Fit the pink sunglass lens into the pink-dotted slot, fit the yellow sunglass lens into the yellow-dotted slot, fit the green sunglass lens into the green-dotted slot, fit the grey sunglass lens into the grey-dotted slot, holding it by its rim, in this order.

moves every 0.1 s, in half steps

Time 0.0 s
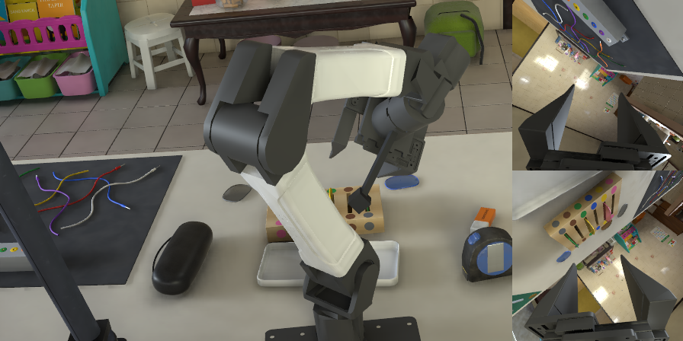C528 R511653525464558574418443505075 L348653523508543590412545486075

R500500500500500500495
R496500502501494497500
R490502503502484495500
R481504508505470488500
R472506512507454483500
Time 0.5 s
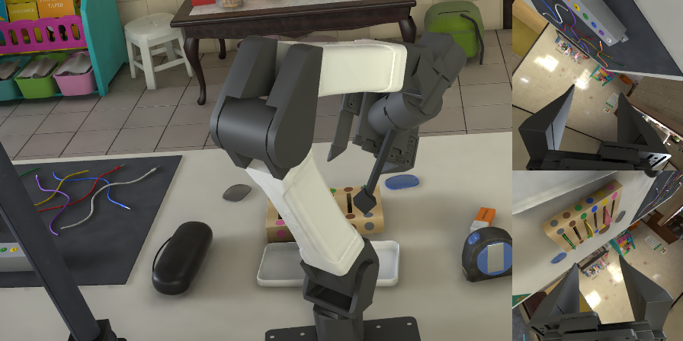C528 R509654526458558570415447494070 L348653523508543590412545486075

R467510515509442477500
R465512516509434475500
R464514517510432472500
R464516517511430469500
R465520516509430470500
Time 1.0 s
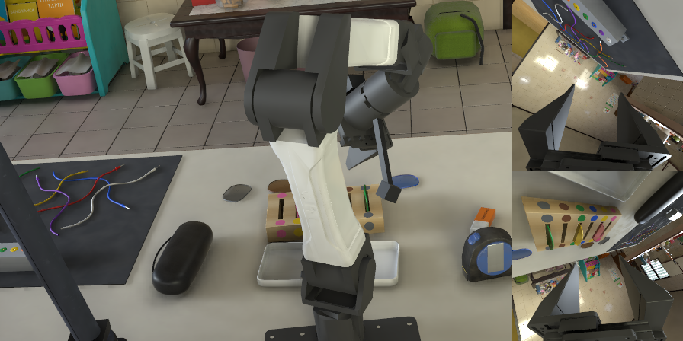C528 R501657530440565547422467446070 L348653523508543590412545486075

R465522516509428470500
R466522518510430472500
R466524518510430472500
R466526518510430472500
R465528516509430470500
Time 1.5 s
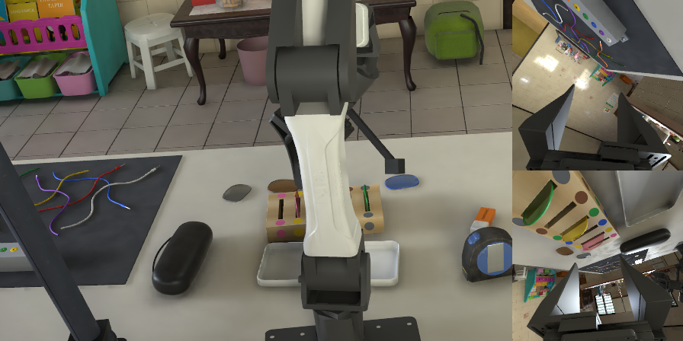C528 R493663534438576517459487410070 L348653523508543590412545486075

R468530517508436473500
R473528514507446478500
R483524511506462486500
R492520506504476491500
R497514504502488495500
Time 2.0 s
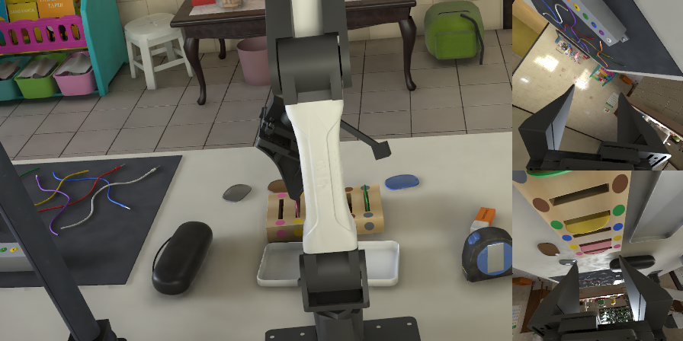C528 R488668537445584502490495401070 L348653523508543590412545486075

hold
hold
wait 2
R500506500
R500512500499502498500
R502520499
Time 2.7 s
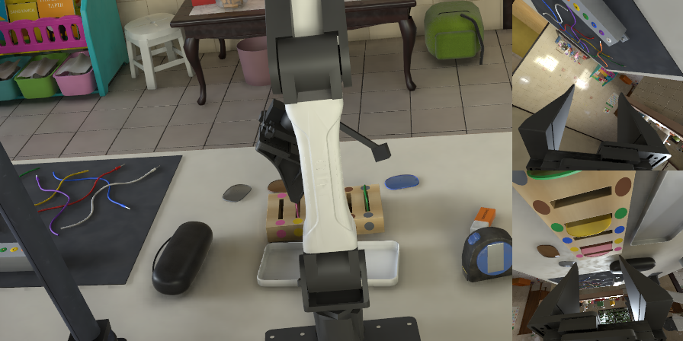C528 R488670537446584501490495401070 L348653523508543590412545486075

R504526498501502497500
R502528499
R502526499
R500520500
R501514497
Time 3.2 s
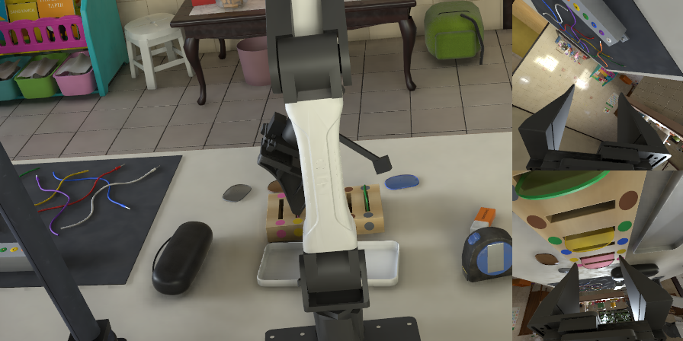C528 R488675536447584502490496401070 L348653523508543590412545486075

hold
hold
hold
R500502500499502498482
hold
hold
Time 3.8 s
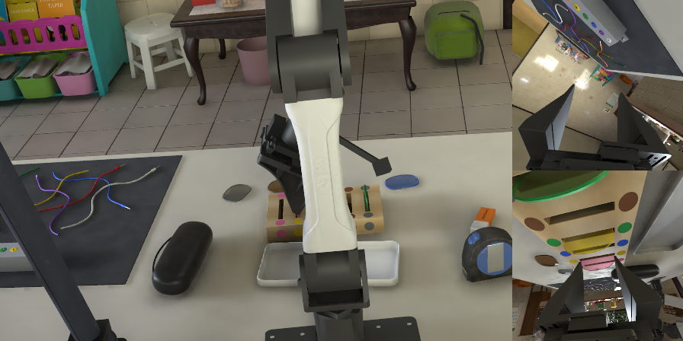C528 R488675536447585502490496401055 L348653523508543590412545486075

R502502499500500500500
hold
R502502499500500500497
R500502500
R500502500
hold
R500500500
R500492500
R502482499
R500468500
R496458500
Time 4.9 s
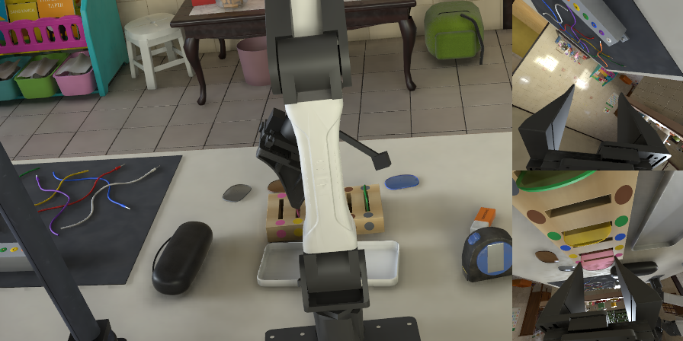C528 R488671536447585502490496401054 L348653523508543590412545486075

R487460500501500502500
R476468501
R467486502500500504500
R465502502
R474510502
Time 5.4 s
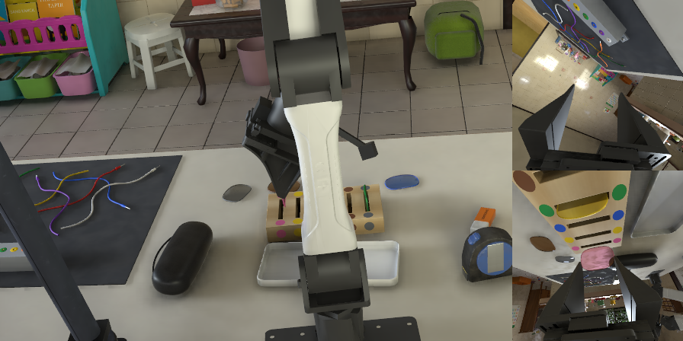C528 R482668537446584502490496401054 L348653523508543590412545486075

R485512501498500501500
hold
hold
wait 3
R500502500502502499496
R500504500501502497509
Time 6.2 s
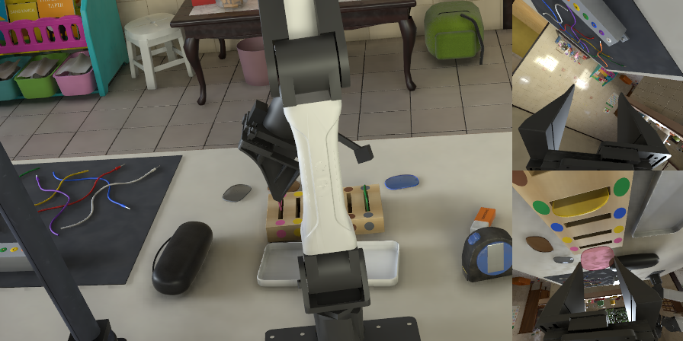C528 R481669537446584502490496401054 L348653523508543590412545486075

R501508502501502497500
R501512502501502497500
R500520500
R500524500
R500526500
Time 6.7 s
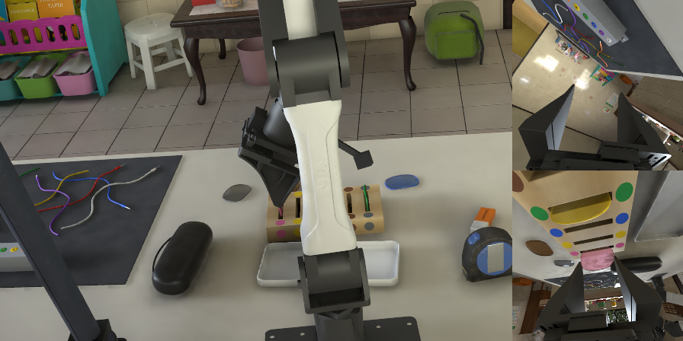C528 R481672537447585503489497401055 L348653523508543590412545486075

R500524500
R502518499
R502512499
hold
hold
R501504502
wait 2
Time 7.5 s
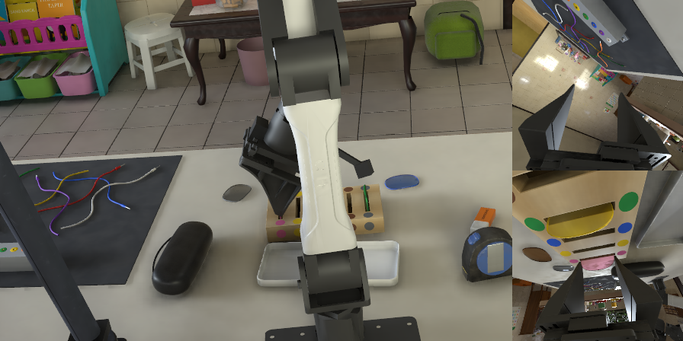C528 R481675537447585503489496401055 L348653523508543590412545486075

R501504502500502500515
hold
hold
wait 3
R504492500
R510480502
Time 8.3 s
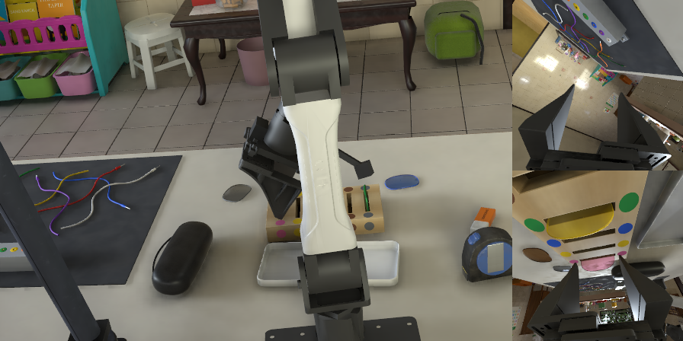C528 R481675537447585503489496401070 L348653523508543590412545486075

R525470500502500499500
R543466500502498499500
R564474498501498497500
R580482497498498496500
R579494495498498496500
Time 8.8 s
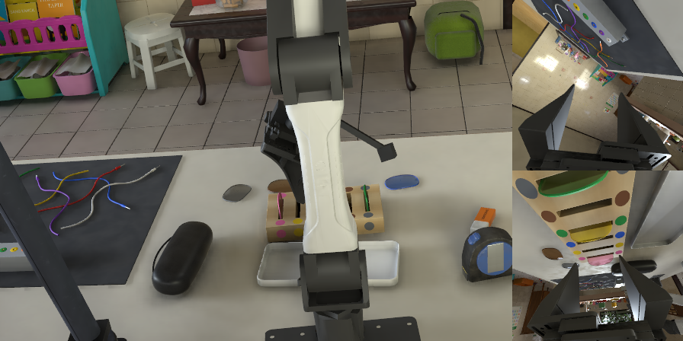C528 R492669537448585503489497401070 L348653523508543590412545486075

R566502497
R544508497
R524508499
R512506501
hold
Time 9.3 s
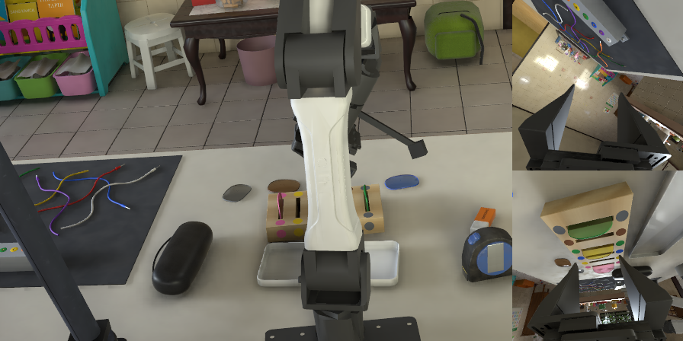C528 R502670536448586503489496401070 L348653523508543590412545486075

R502502499
R502502499501498497500
hold
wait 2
R500502500
R499506498
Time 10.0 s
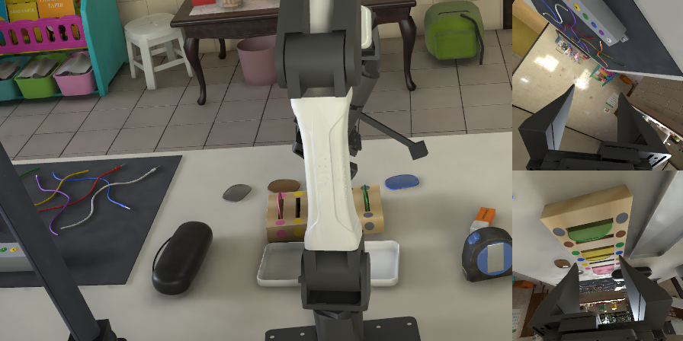C528 R502671536449586502489496401070 L348653523508543590412545486075

R498512496
R498516496499498498500
R499518498
R500518500
R500516500
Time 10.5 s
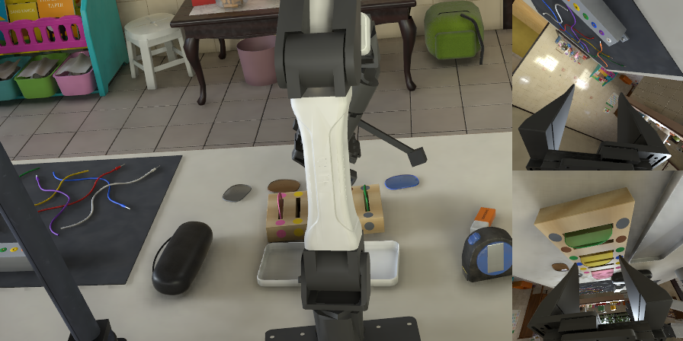C528 R501674536449586502490496401070 L348653523508543590412545486075

hold
R502506499
hold
hold
hold
R500502500500500500482
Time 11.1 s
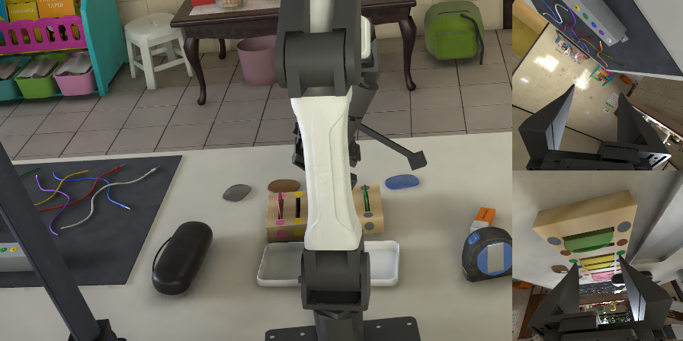C528 R501675535449586502490496401070 L348653523508543590412545486075

hold
hold
hold
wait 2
R501492502
R501480502502500499500
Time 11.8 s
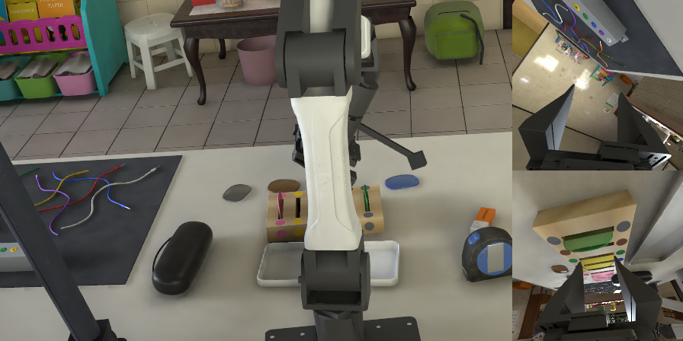C528 R501674535449586501490496401054 L348653523508543590412545486075

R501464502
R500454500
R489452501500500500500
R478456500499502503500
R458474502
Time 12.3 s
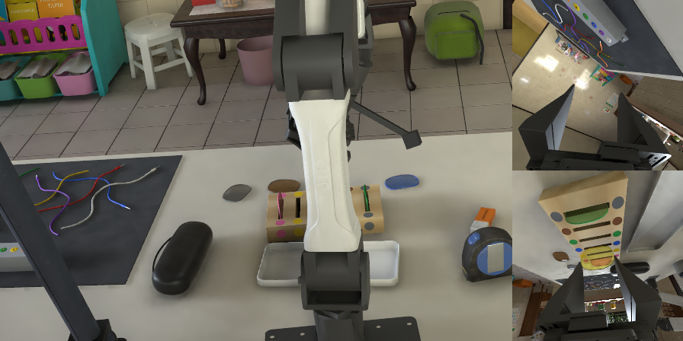C528 R499665536449586502490497401054 L348653523508543590412545486075

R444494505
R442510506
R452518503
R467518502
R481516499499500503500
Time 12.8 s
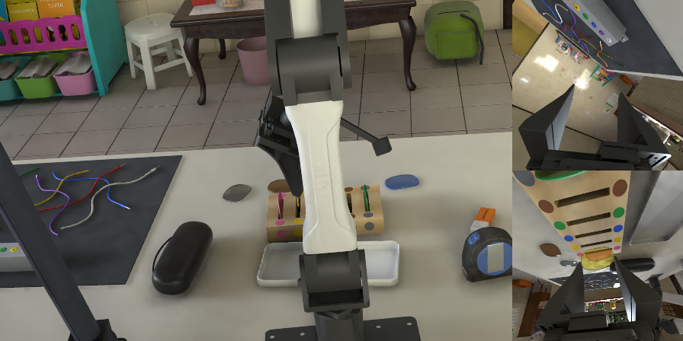C528 R489667537449586502490496401054 L348653523508543590412545486075

R491508500
hold
hold
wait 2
R500504500500502500496
R503506501499502498509
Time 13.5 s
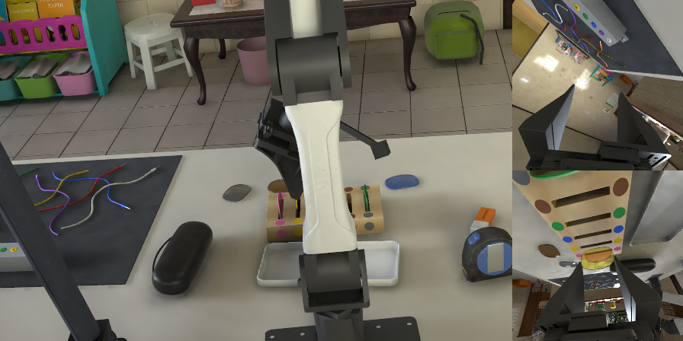C528 R488669536448585502490496401054 L348653523508543590412545486075

R505510502
R507514501499502498500
R504520500
R500524500
R497526499
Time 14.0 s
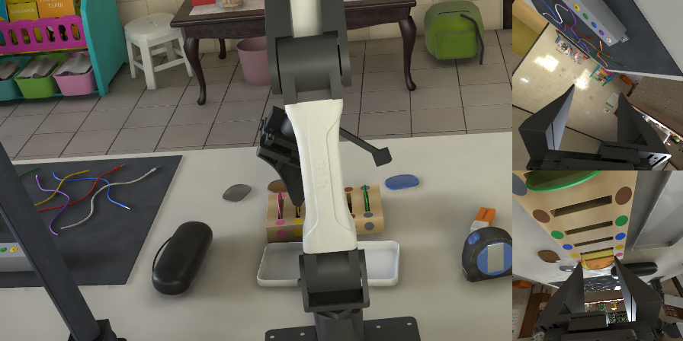C528 R489672536449586502489496401055 L348653523508543590412545486075

R499524498
R500518500
R500514500
hold
R502506499499500498500
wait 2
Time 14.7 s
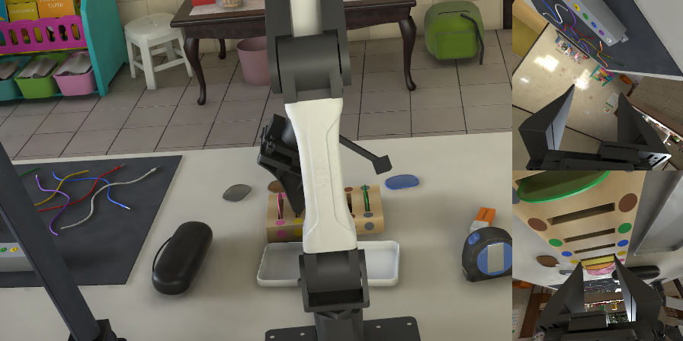C528 R488675536449586502489496401055 L348653523508543590412545486075

R502504499499500498515
hold
hold
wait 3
R506496499
R512486501501500497500
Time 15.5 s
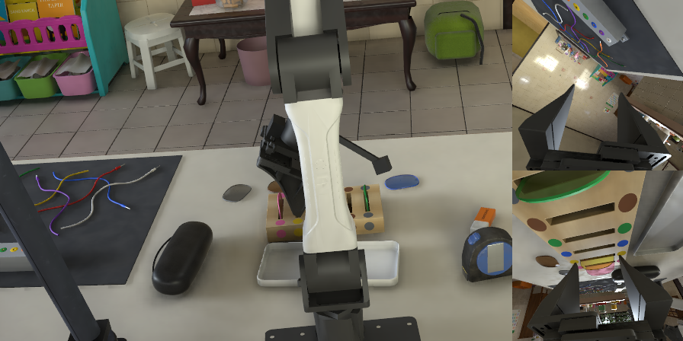C528 R488675536449586502489496401070 L348653523508543590412545486075

R523476501
R537470501
R557474497
R576478494501500497500
R588486492
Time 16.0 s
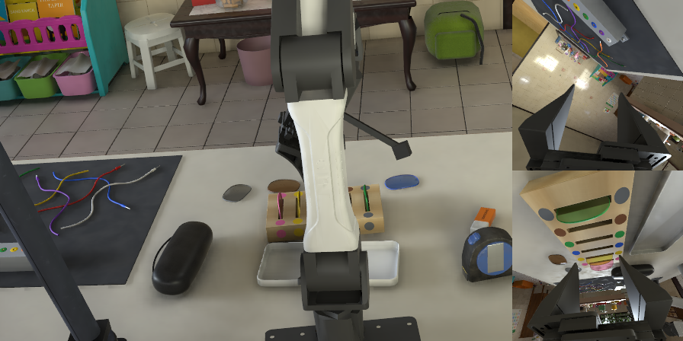C528 R498670536449586503489496401070 L348653523508543590412545486075

R594492494498498496500
R581500496
R562506497
R538510498501500497500
R521510501
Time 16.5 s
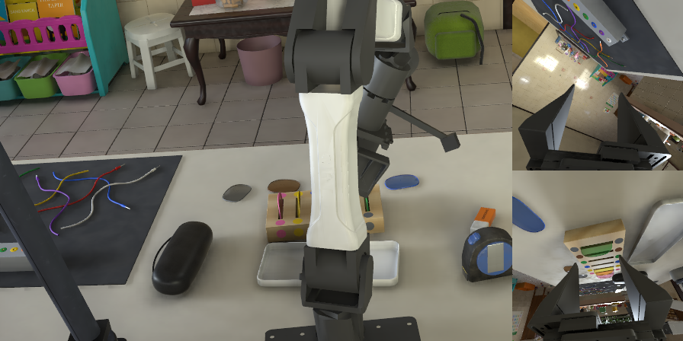C528 R514669535451587502489496401070 L348653523508543590412545486075

R509508500
hold
R502504499
hold
hold
R500506500500498500500
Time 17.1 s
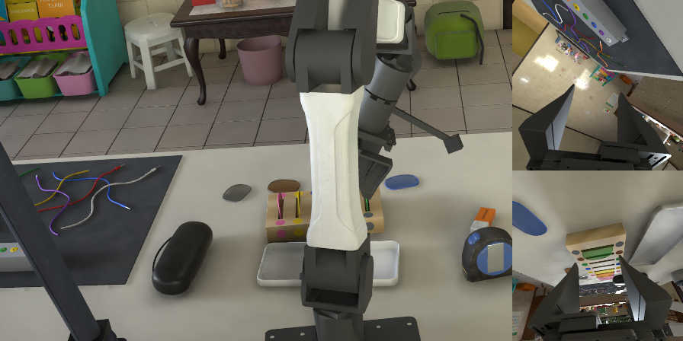C528 R515670535451587502489496401070 L348653523508543590412545486075

R499510498
R497514499
R497518499501498502500
R497520499
R497520499
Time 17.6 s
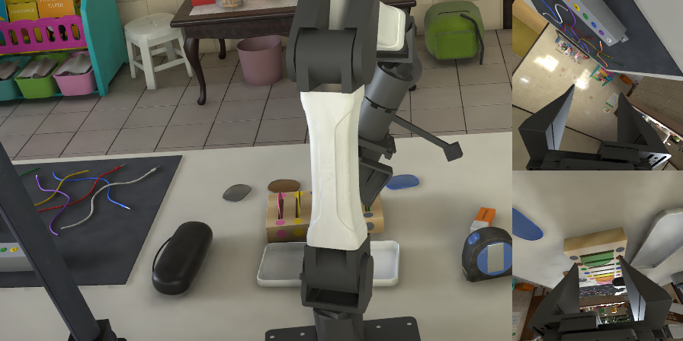C528 R515674535451587502489496401070 L348653523508543590412545486075

R498514501
R498510501
hold
hold
hold
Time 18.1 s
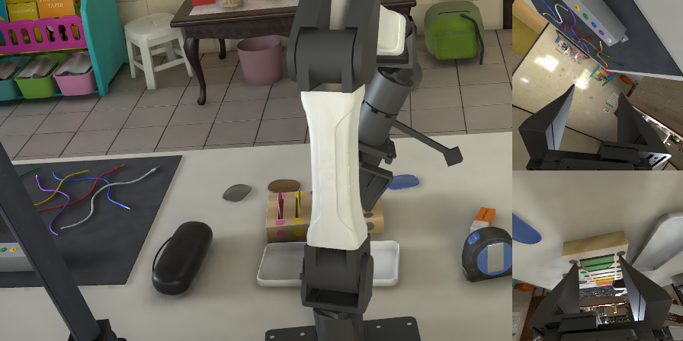C528 R515675535451587502490496401070 L348653523508543590412545486075

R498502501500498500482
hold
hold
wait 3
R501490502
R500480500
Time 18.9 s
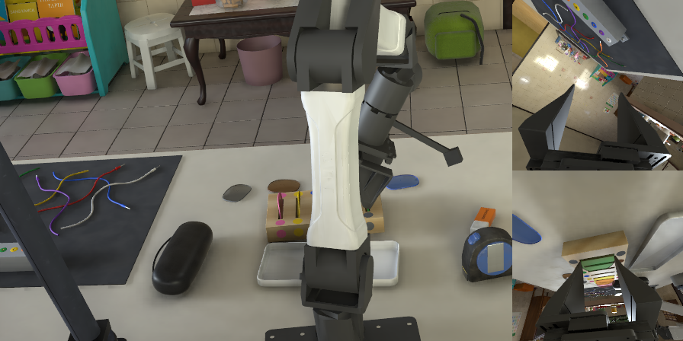C528 R515675535451587502490496401054 L348653523508543590412545486075

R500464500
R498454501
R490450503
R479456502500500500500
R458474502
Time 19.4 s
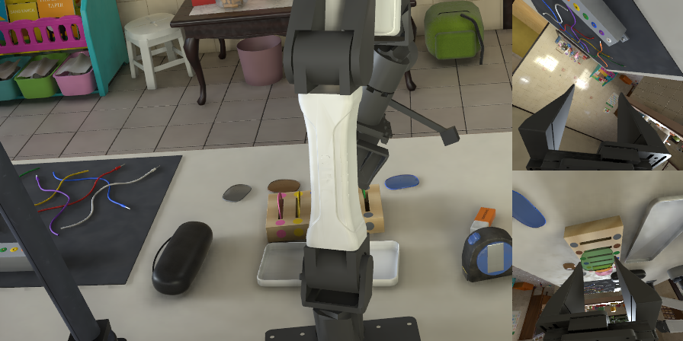C528 R514667535451587502490496401054 L348653523508543590412545486075

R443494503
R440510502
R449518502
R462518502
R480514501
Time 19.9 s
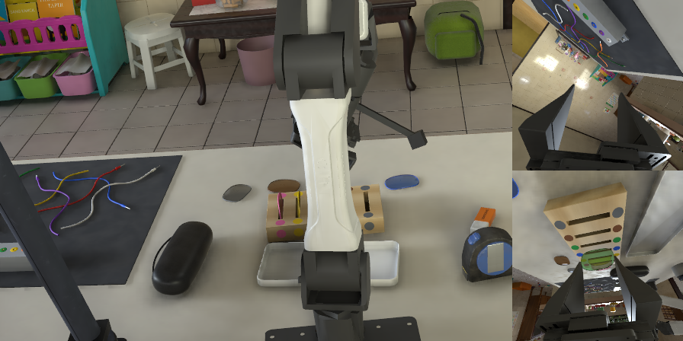C528 R502667536451587501490496401054 L348653523508543590412545486075

hold
R496502502
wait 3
R500502500
R503504501499504503500
R503506501
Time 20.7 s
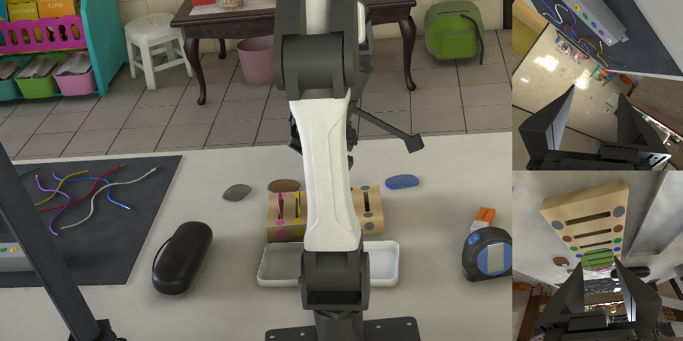C528 R501669536451587502490496401054 L348653523508543590412545486075

R504506500501504502500
R504506500501504502500
R503506501
R501504502
hold
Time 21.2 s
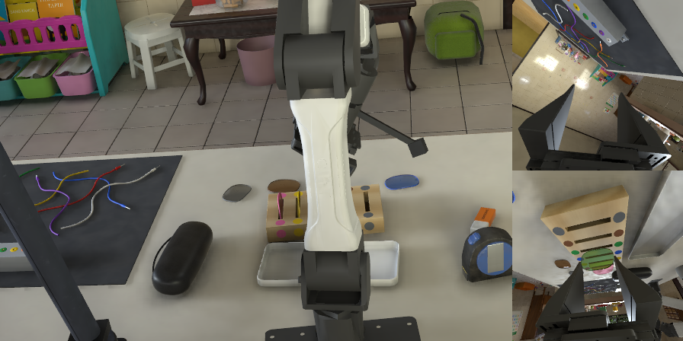C528 R502670536451587503488496401054 L348653523508543590412545486075

hold
R498500501
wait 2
R498502501499500498496
R498506501500500496509
R500512500
R500518500501500493500
R500522500500500491500
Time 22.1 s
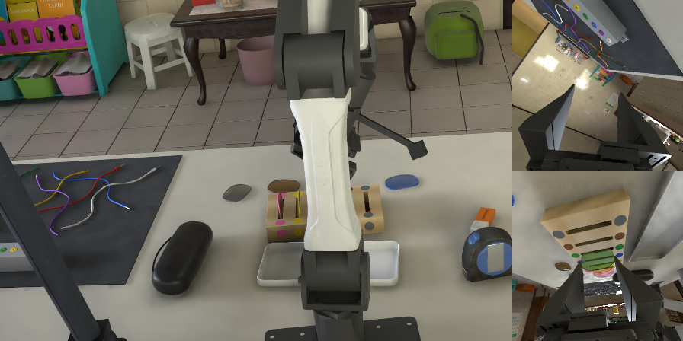C528 R502672536453588502488496401055 L348653523508543590412545486075

R497524499500500491500
R499520498499502494500
R500514500
R502508499
R502506499499500498500
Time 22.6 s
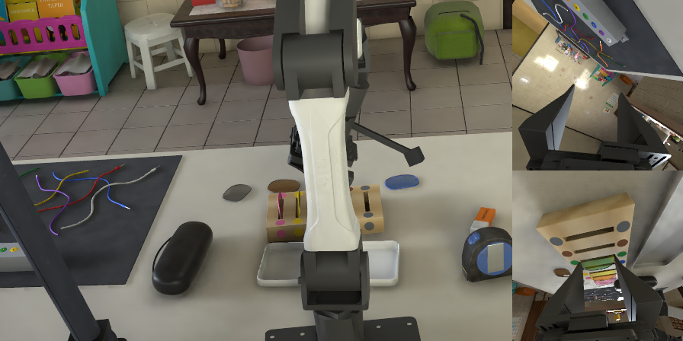C528 R502676536456590503488497401055 L348653523508543590412545486075

hold
hold
R502504499499500498515
hold
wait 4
R502490499
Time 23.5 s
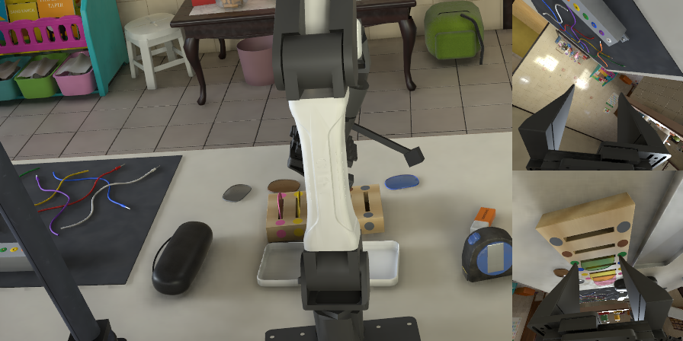C528 R502676536456590502488497401070 L348653523508543590412545486075

R501474502499502498500
R489458510500504500500
R474450523501510502500
R451456537502516504500
R434466550500522504500
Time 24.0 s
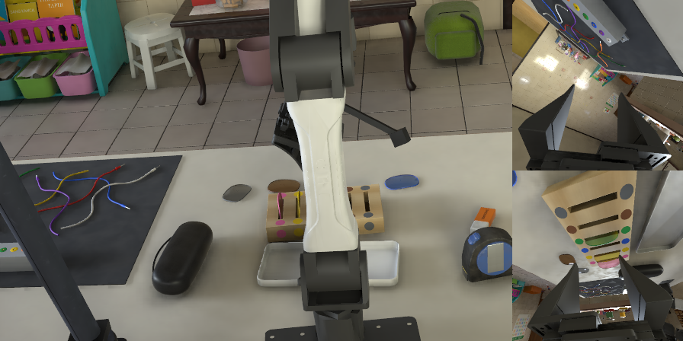C528 R496667541456589506481497402070 L348653523508543590412545486075

R421482560500526504500
R415498567500528504500
R411514567500528504500
R410528565500528504500
R413536562502526504500
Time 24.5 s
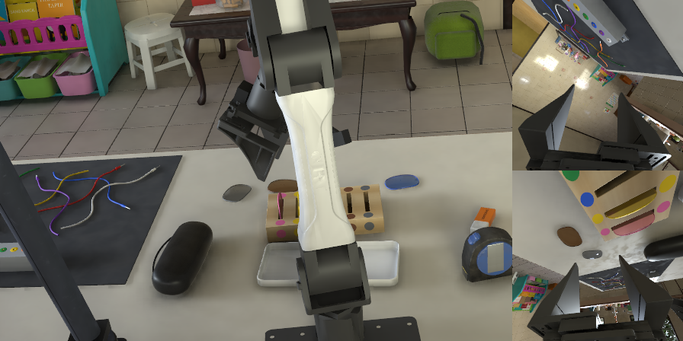C528 R476669555455588516461496408070 L348653523508543590412545486075

R417542562502526504500
R429544553501522502500
R445542542499516503500
R466532525498510501500
R484522513500506500500
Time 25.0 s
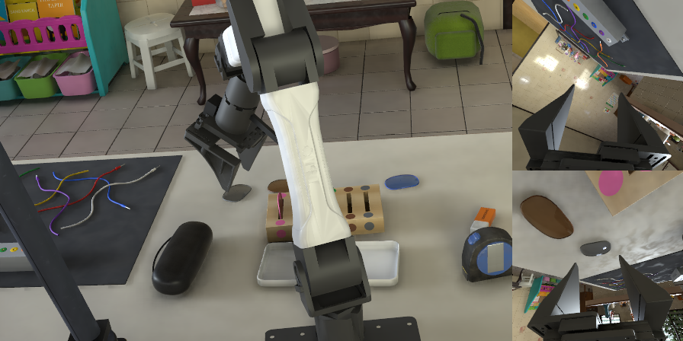C528 R463677565455587522449495414070 L348653523508543590412545486075

R494512505
hold
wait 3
R501506502
R499512503
R496518502
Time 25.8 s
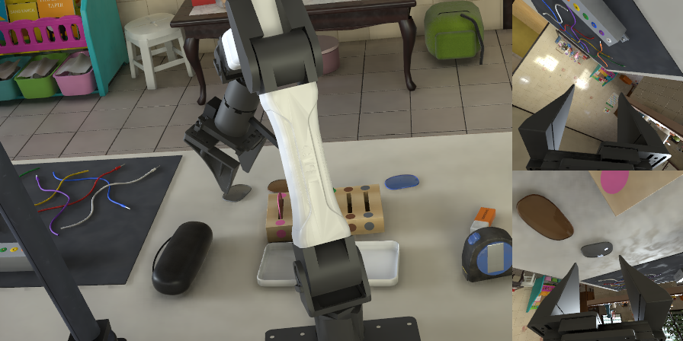C528 R462679566456587522449496414070 L348653523508543590412545486075

R496524502500504500500
R496526500
R498524501
R498518501
R498514501
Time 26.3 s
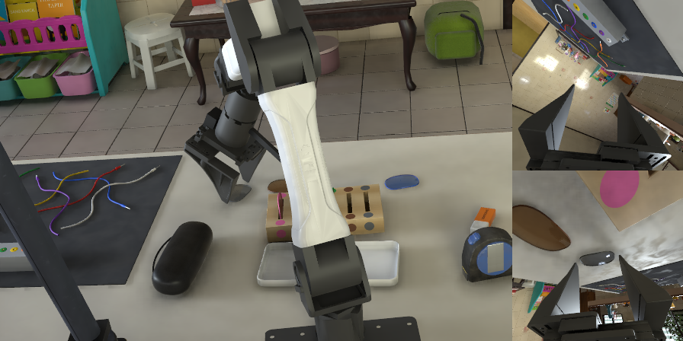C528 R462683566456587523448496415070 L348653523508543590412545486075

hold
hold
R501508502499500498482
hold
R500508500
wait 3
R502498499499500498509
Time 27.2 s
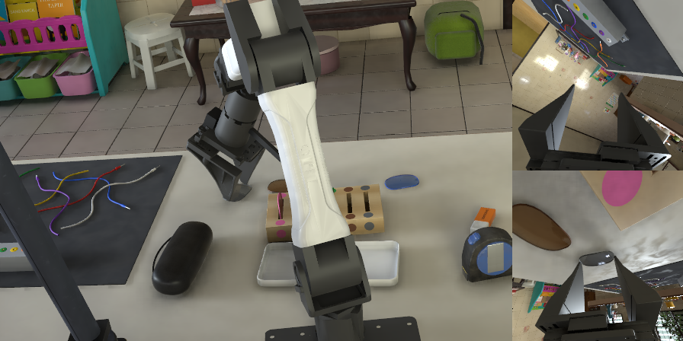C528 R461683566456587523448496415055 L348653523508543590412545486075

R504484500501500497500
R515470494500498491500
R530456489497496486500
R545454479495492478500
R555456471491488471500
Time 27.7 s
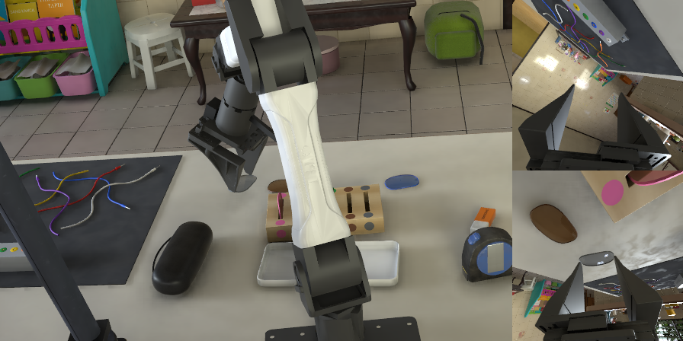C528 R466677564462590520449498414055 L348653523508543590412545486075

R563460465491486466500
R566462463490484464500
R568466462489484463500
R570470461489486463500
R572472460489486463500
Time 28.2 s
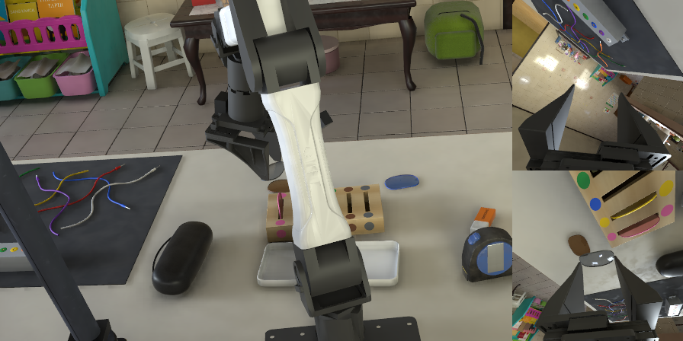C528 R481669555488599509460503408055 L348653523508543590412545486075

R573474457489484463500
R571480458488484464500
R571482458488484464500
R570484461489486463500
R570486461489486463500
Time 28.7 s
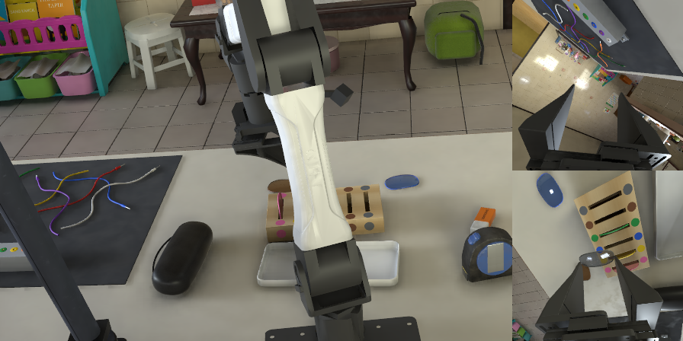C528 R497665546517599500472505404055 L348653523508543590412545486075

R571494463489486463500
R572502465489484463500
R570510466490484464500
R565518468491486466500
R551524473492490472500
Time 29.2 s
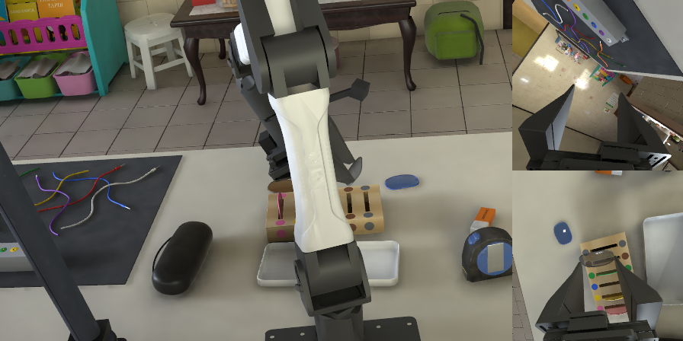C528 R512665538542591496484504401055 L348653523508543590412545486075

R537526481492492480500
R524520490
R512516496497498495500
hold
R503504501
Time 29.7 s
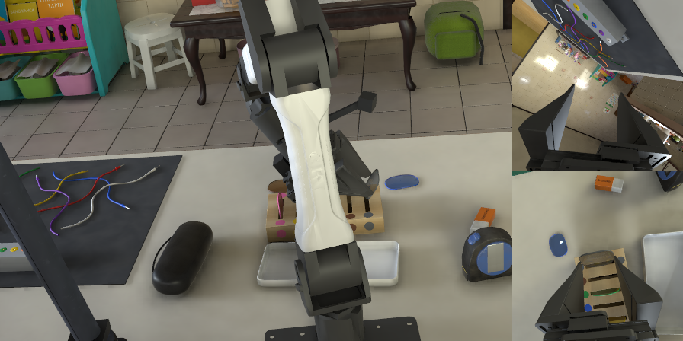C528 R518670535552585494488501401055 L348653523508543590412545486075

R503500501501498497500
hold
hold
hold
R501502502501498497500
R501504502500498496500
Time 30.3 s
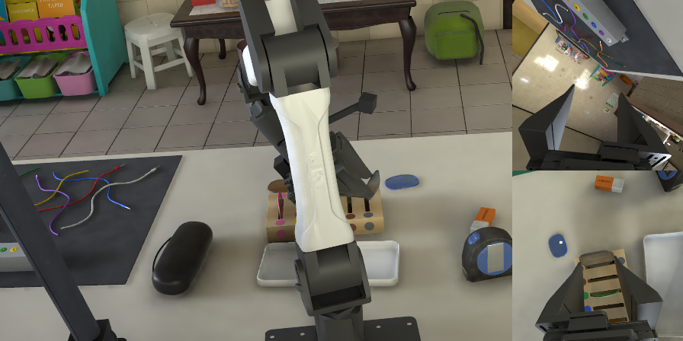C528 R518671535552585495488501401055 L348653523508543590412545486075

R503506501501498493500
R504508500501498493500
R506508499501498493500
R504508500
R504506498502500495500
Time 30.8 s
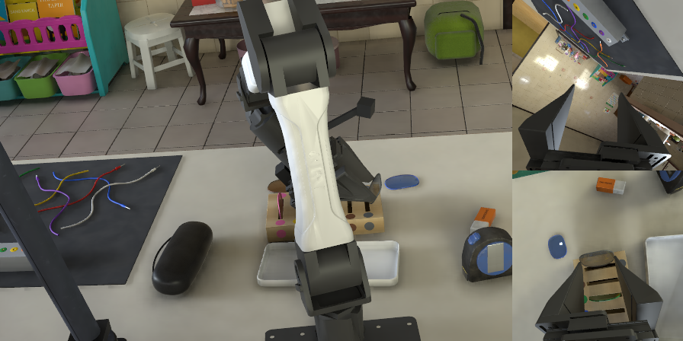C528 R519673535556583496490502401055 L348653523508543590412545486075

R502502499
hold
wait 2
R500502500
R498504501
R496508500501500502500
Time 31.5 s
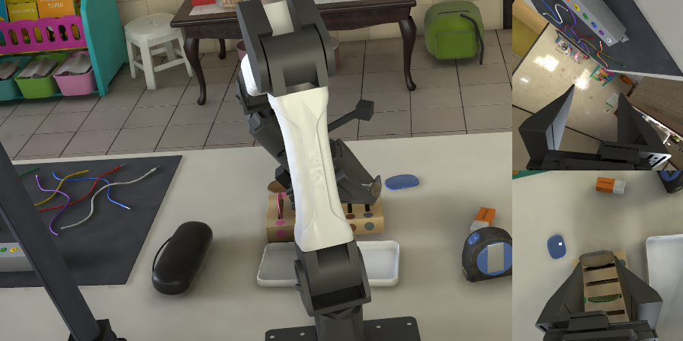C528 R518673534557582496490502401055 L348653523508543590412545486075

R491510500500500504500
R489510501500500513500
R490506503500500522500
R488500504503500532500
R488496502503500537500
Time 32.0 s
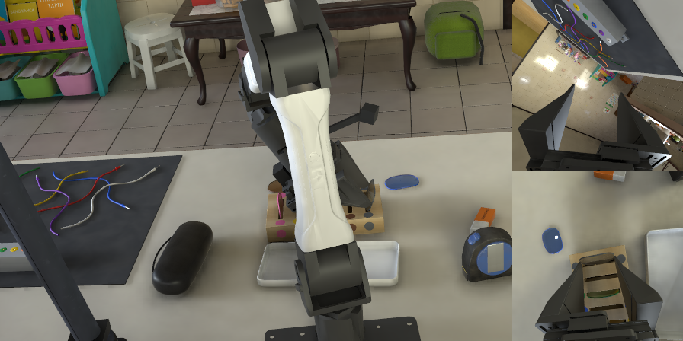C528 R517675534546589496489501401055 L348653523508543590412545486075

R486496503503500541500
R486496503503500541500
R488498502503500537500
R489500501501498529500
R494506501500498513500
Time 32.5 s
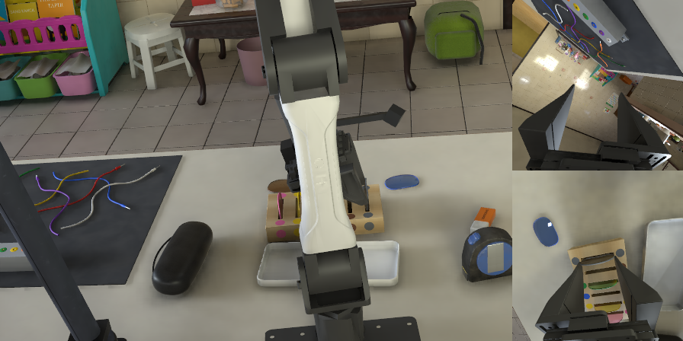C528 R515674535520598498489501401055 L348653523508543590412545486075

R496510500499500498500
R498514501498500488500
R500516500498500483500
R502514499500500487500
R502510499
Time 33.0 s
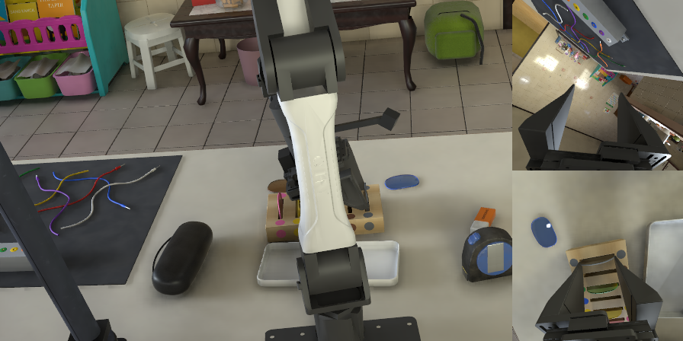C528 R515676535528596497489500401055 L348653523508543590412545486075

hold
hold
R500504500
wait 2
R500504500499502498515
hold
R500504500500500500500
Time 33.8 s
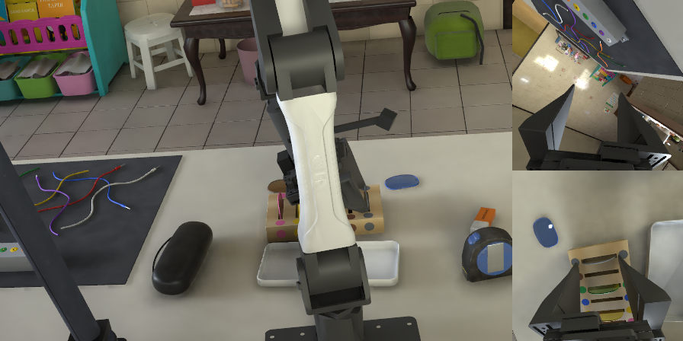C528 R515677535530595498489501401070 L348653523508543590412545486075

hold
hold
hold
R498494496
R497480495
R497462495503502501500
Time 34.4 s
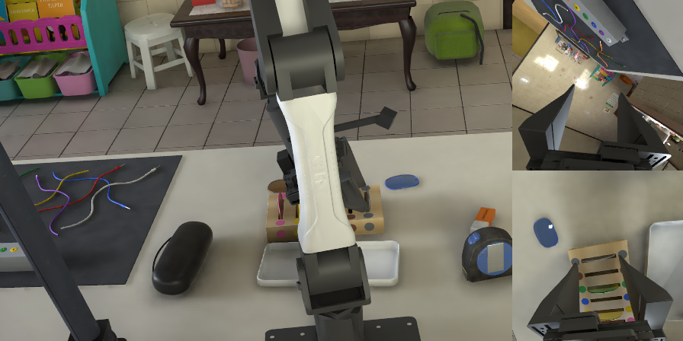C528 R515675535530595498490501401070 L348653523508543590412545486075

R496448493509502500500
R494442485518500500500
R494438476526500498500
R496438466533500494500
R497444463532500492500
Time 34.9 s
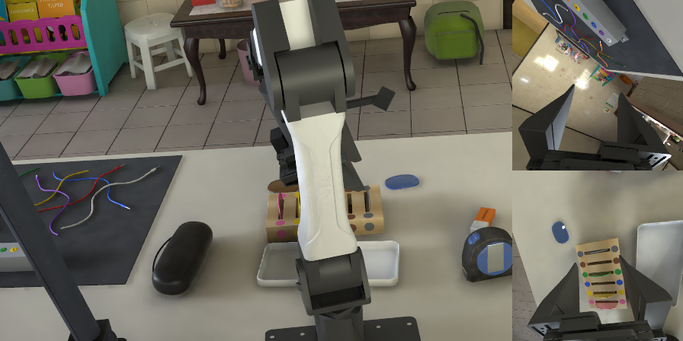C528 R514662531531594513490517402070 L348653523508543590412545486075

R498456470529502494500
R499468480520502496500
R499482489
hold
hold
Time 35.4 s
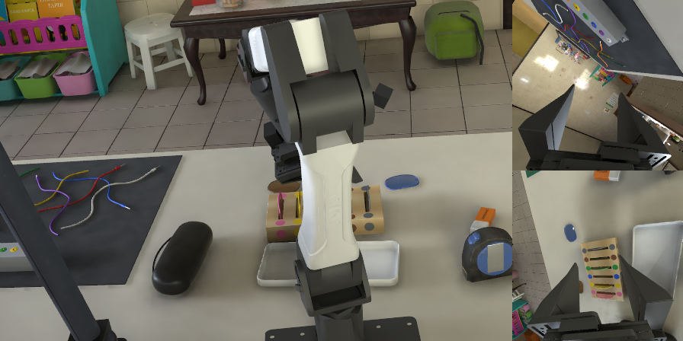C528 R513656527533591526490530405070 L348653523508543590412545486075

hold
hold
hold
hold
hold
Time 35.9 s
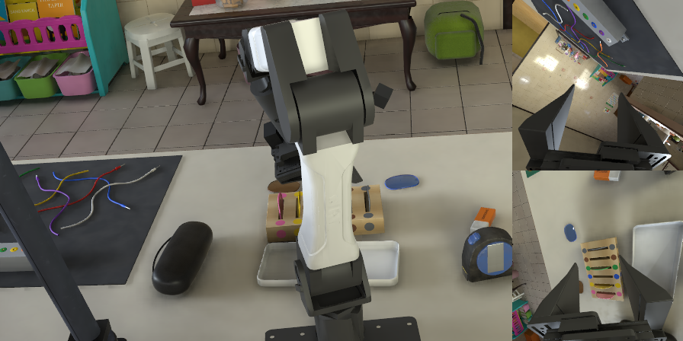C528 R513656527533591526490530405070 L348653523508543590412545486075

hold
hold
hold
hold
hold
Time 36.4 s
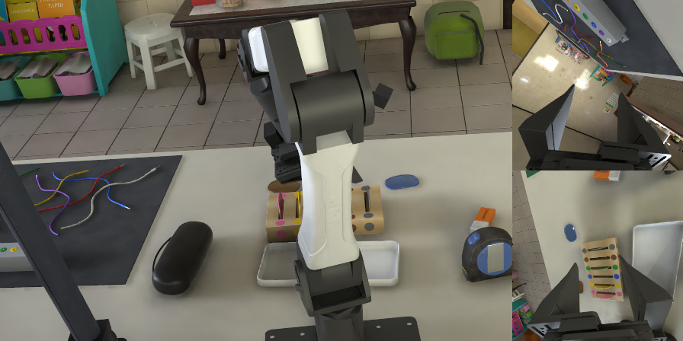C528 R513656527533591526490530405070 L348653523508543590412545486075

done
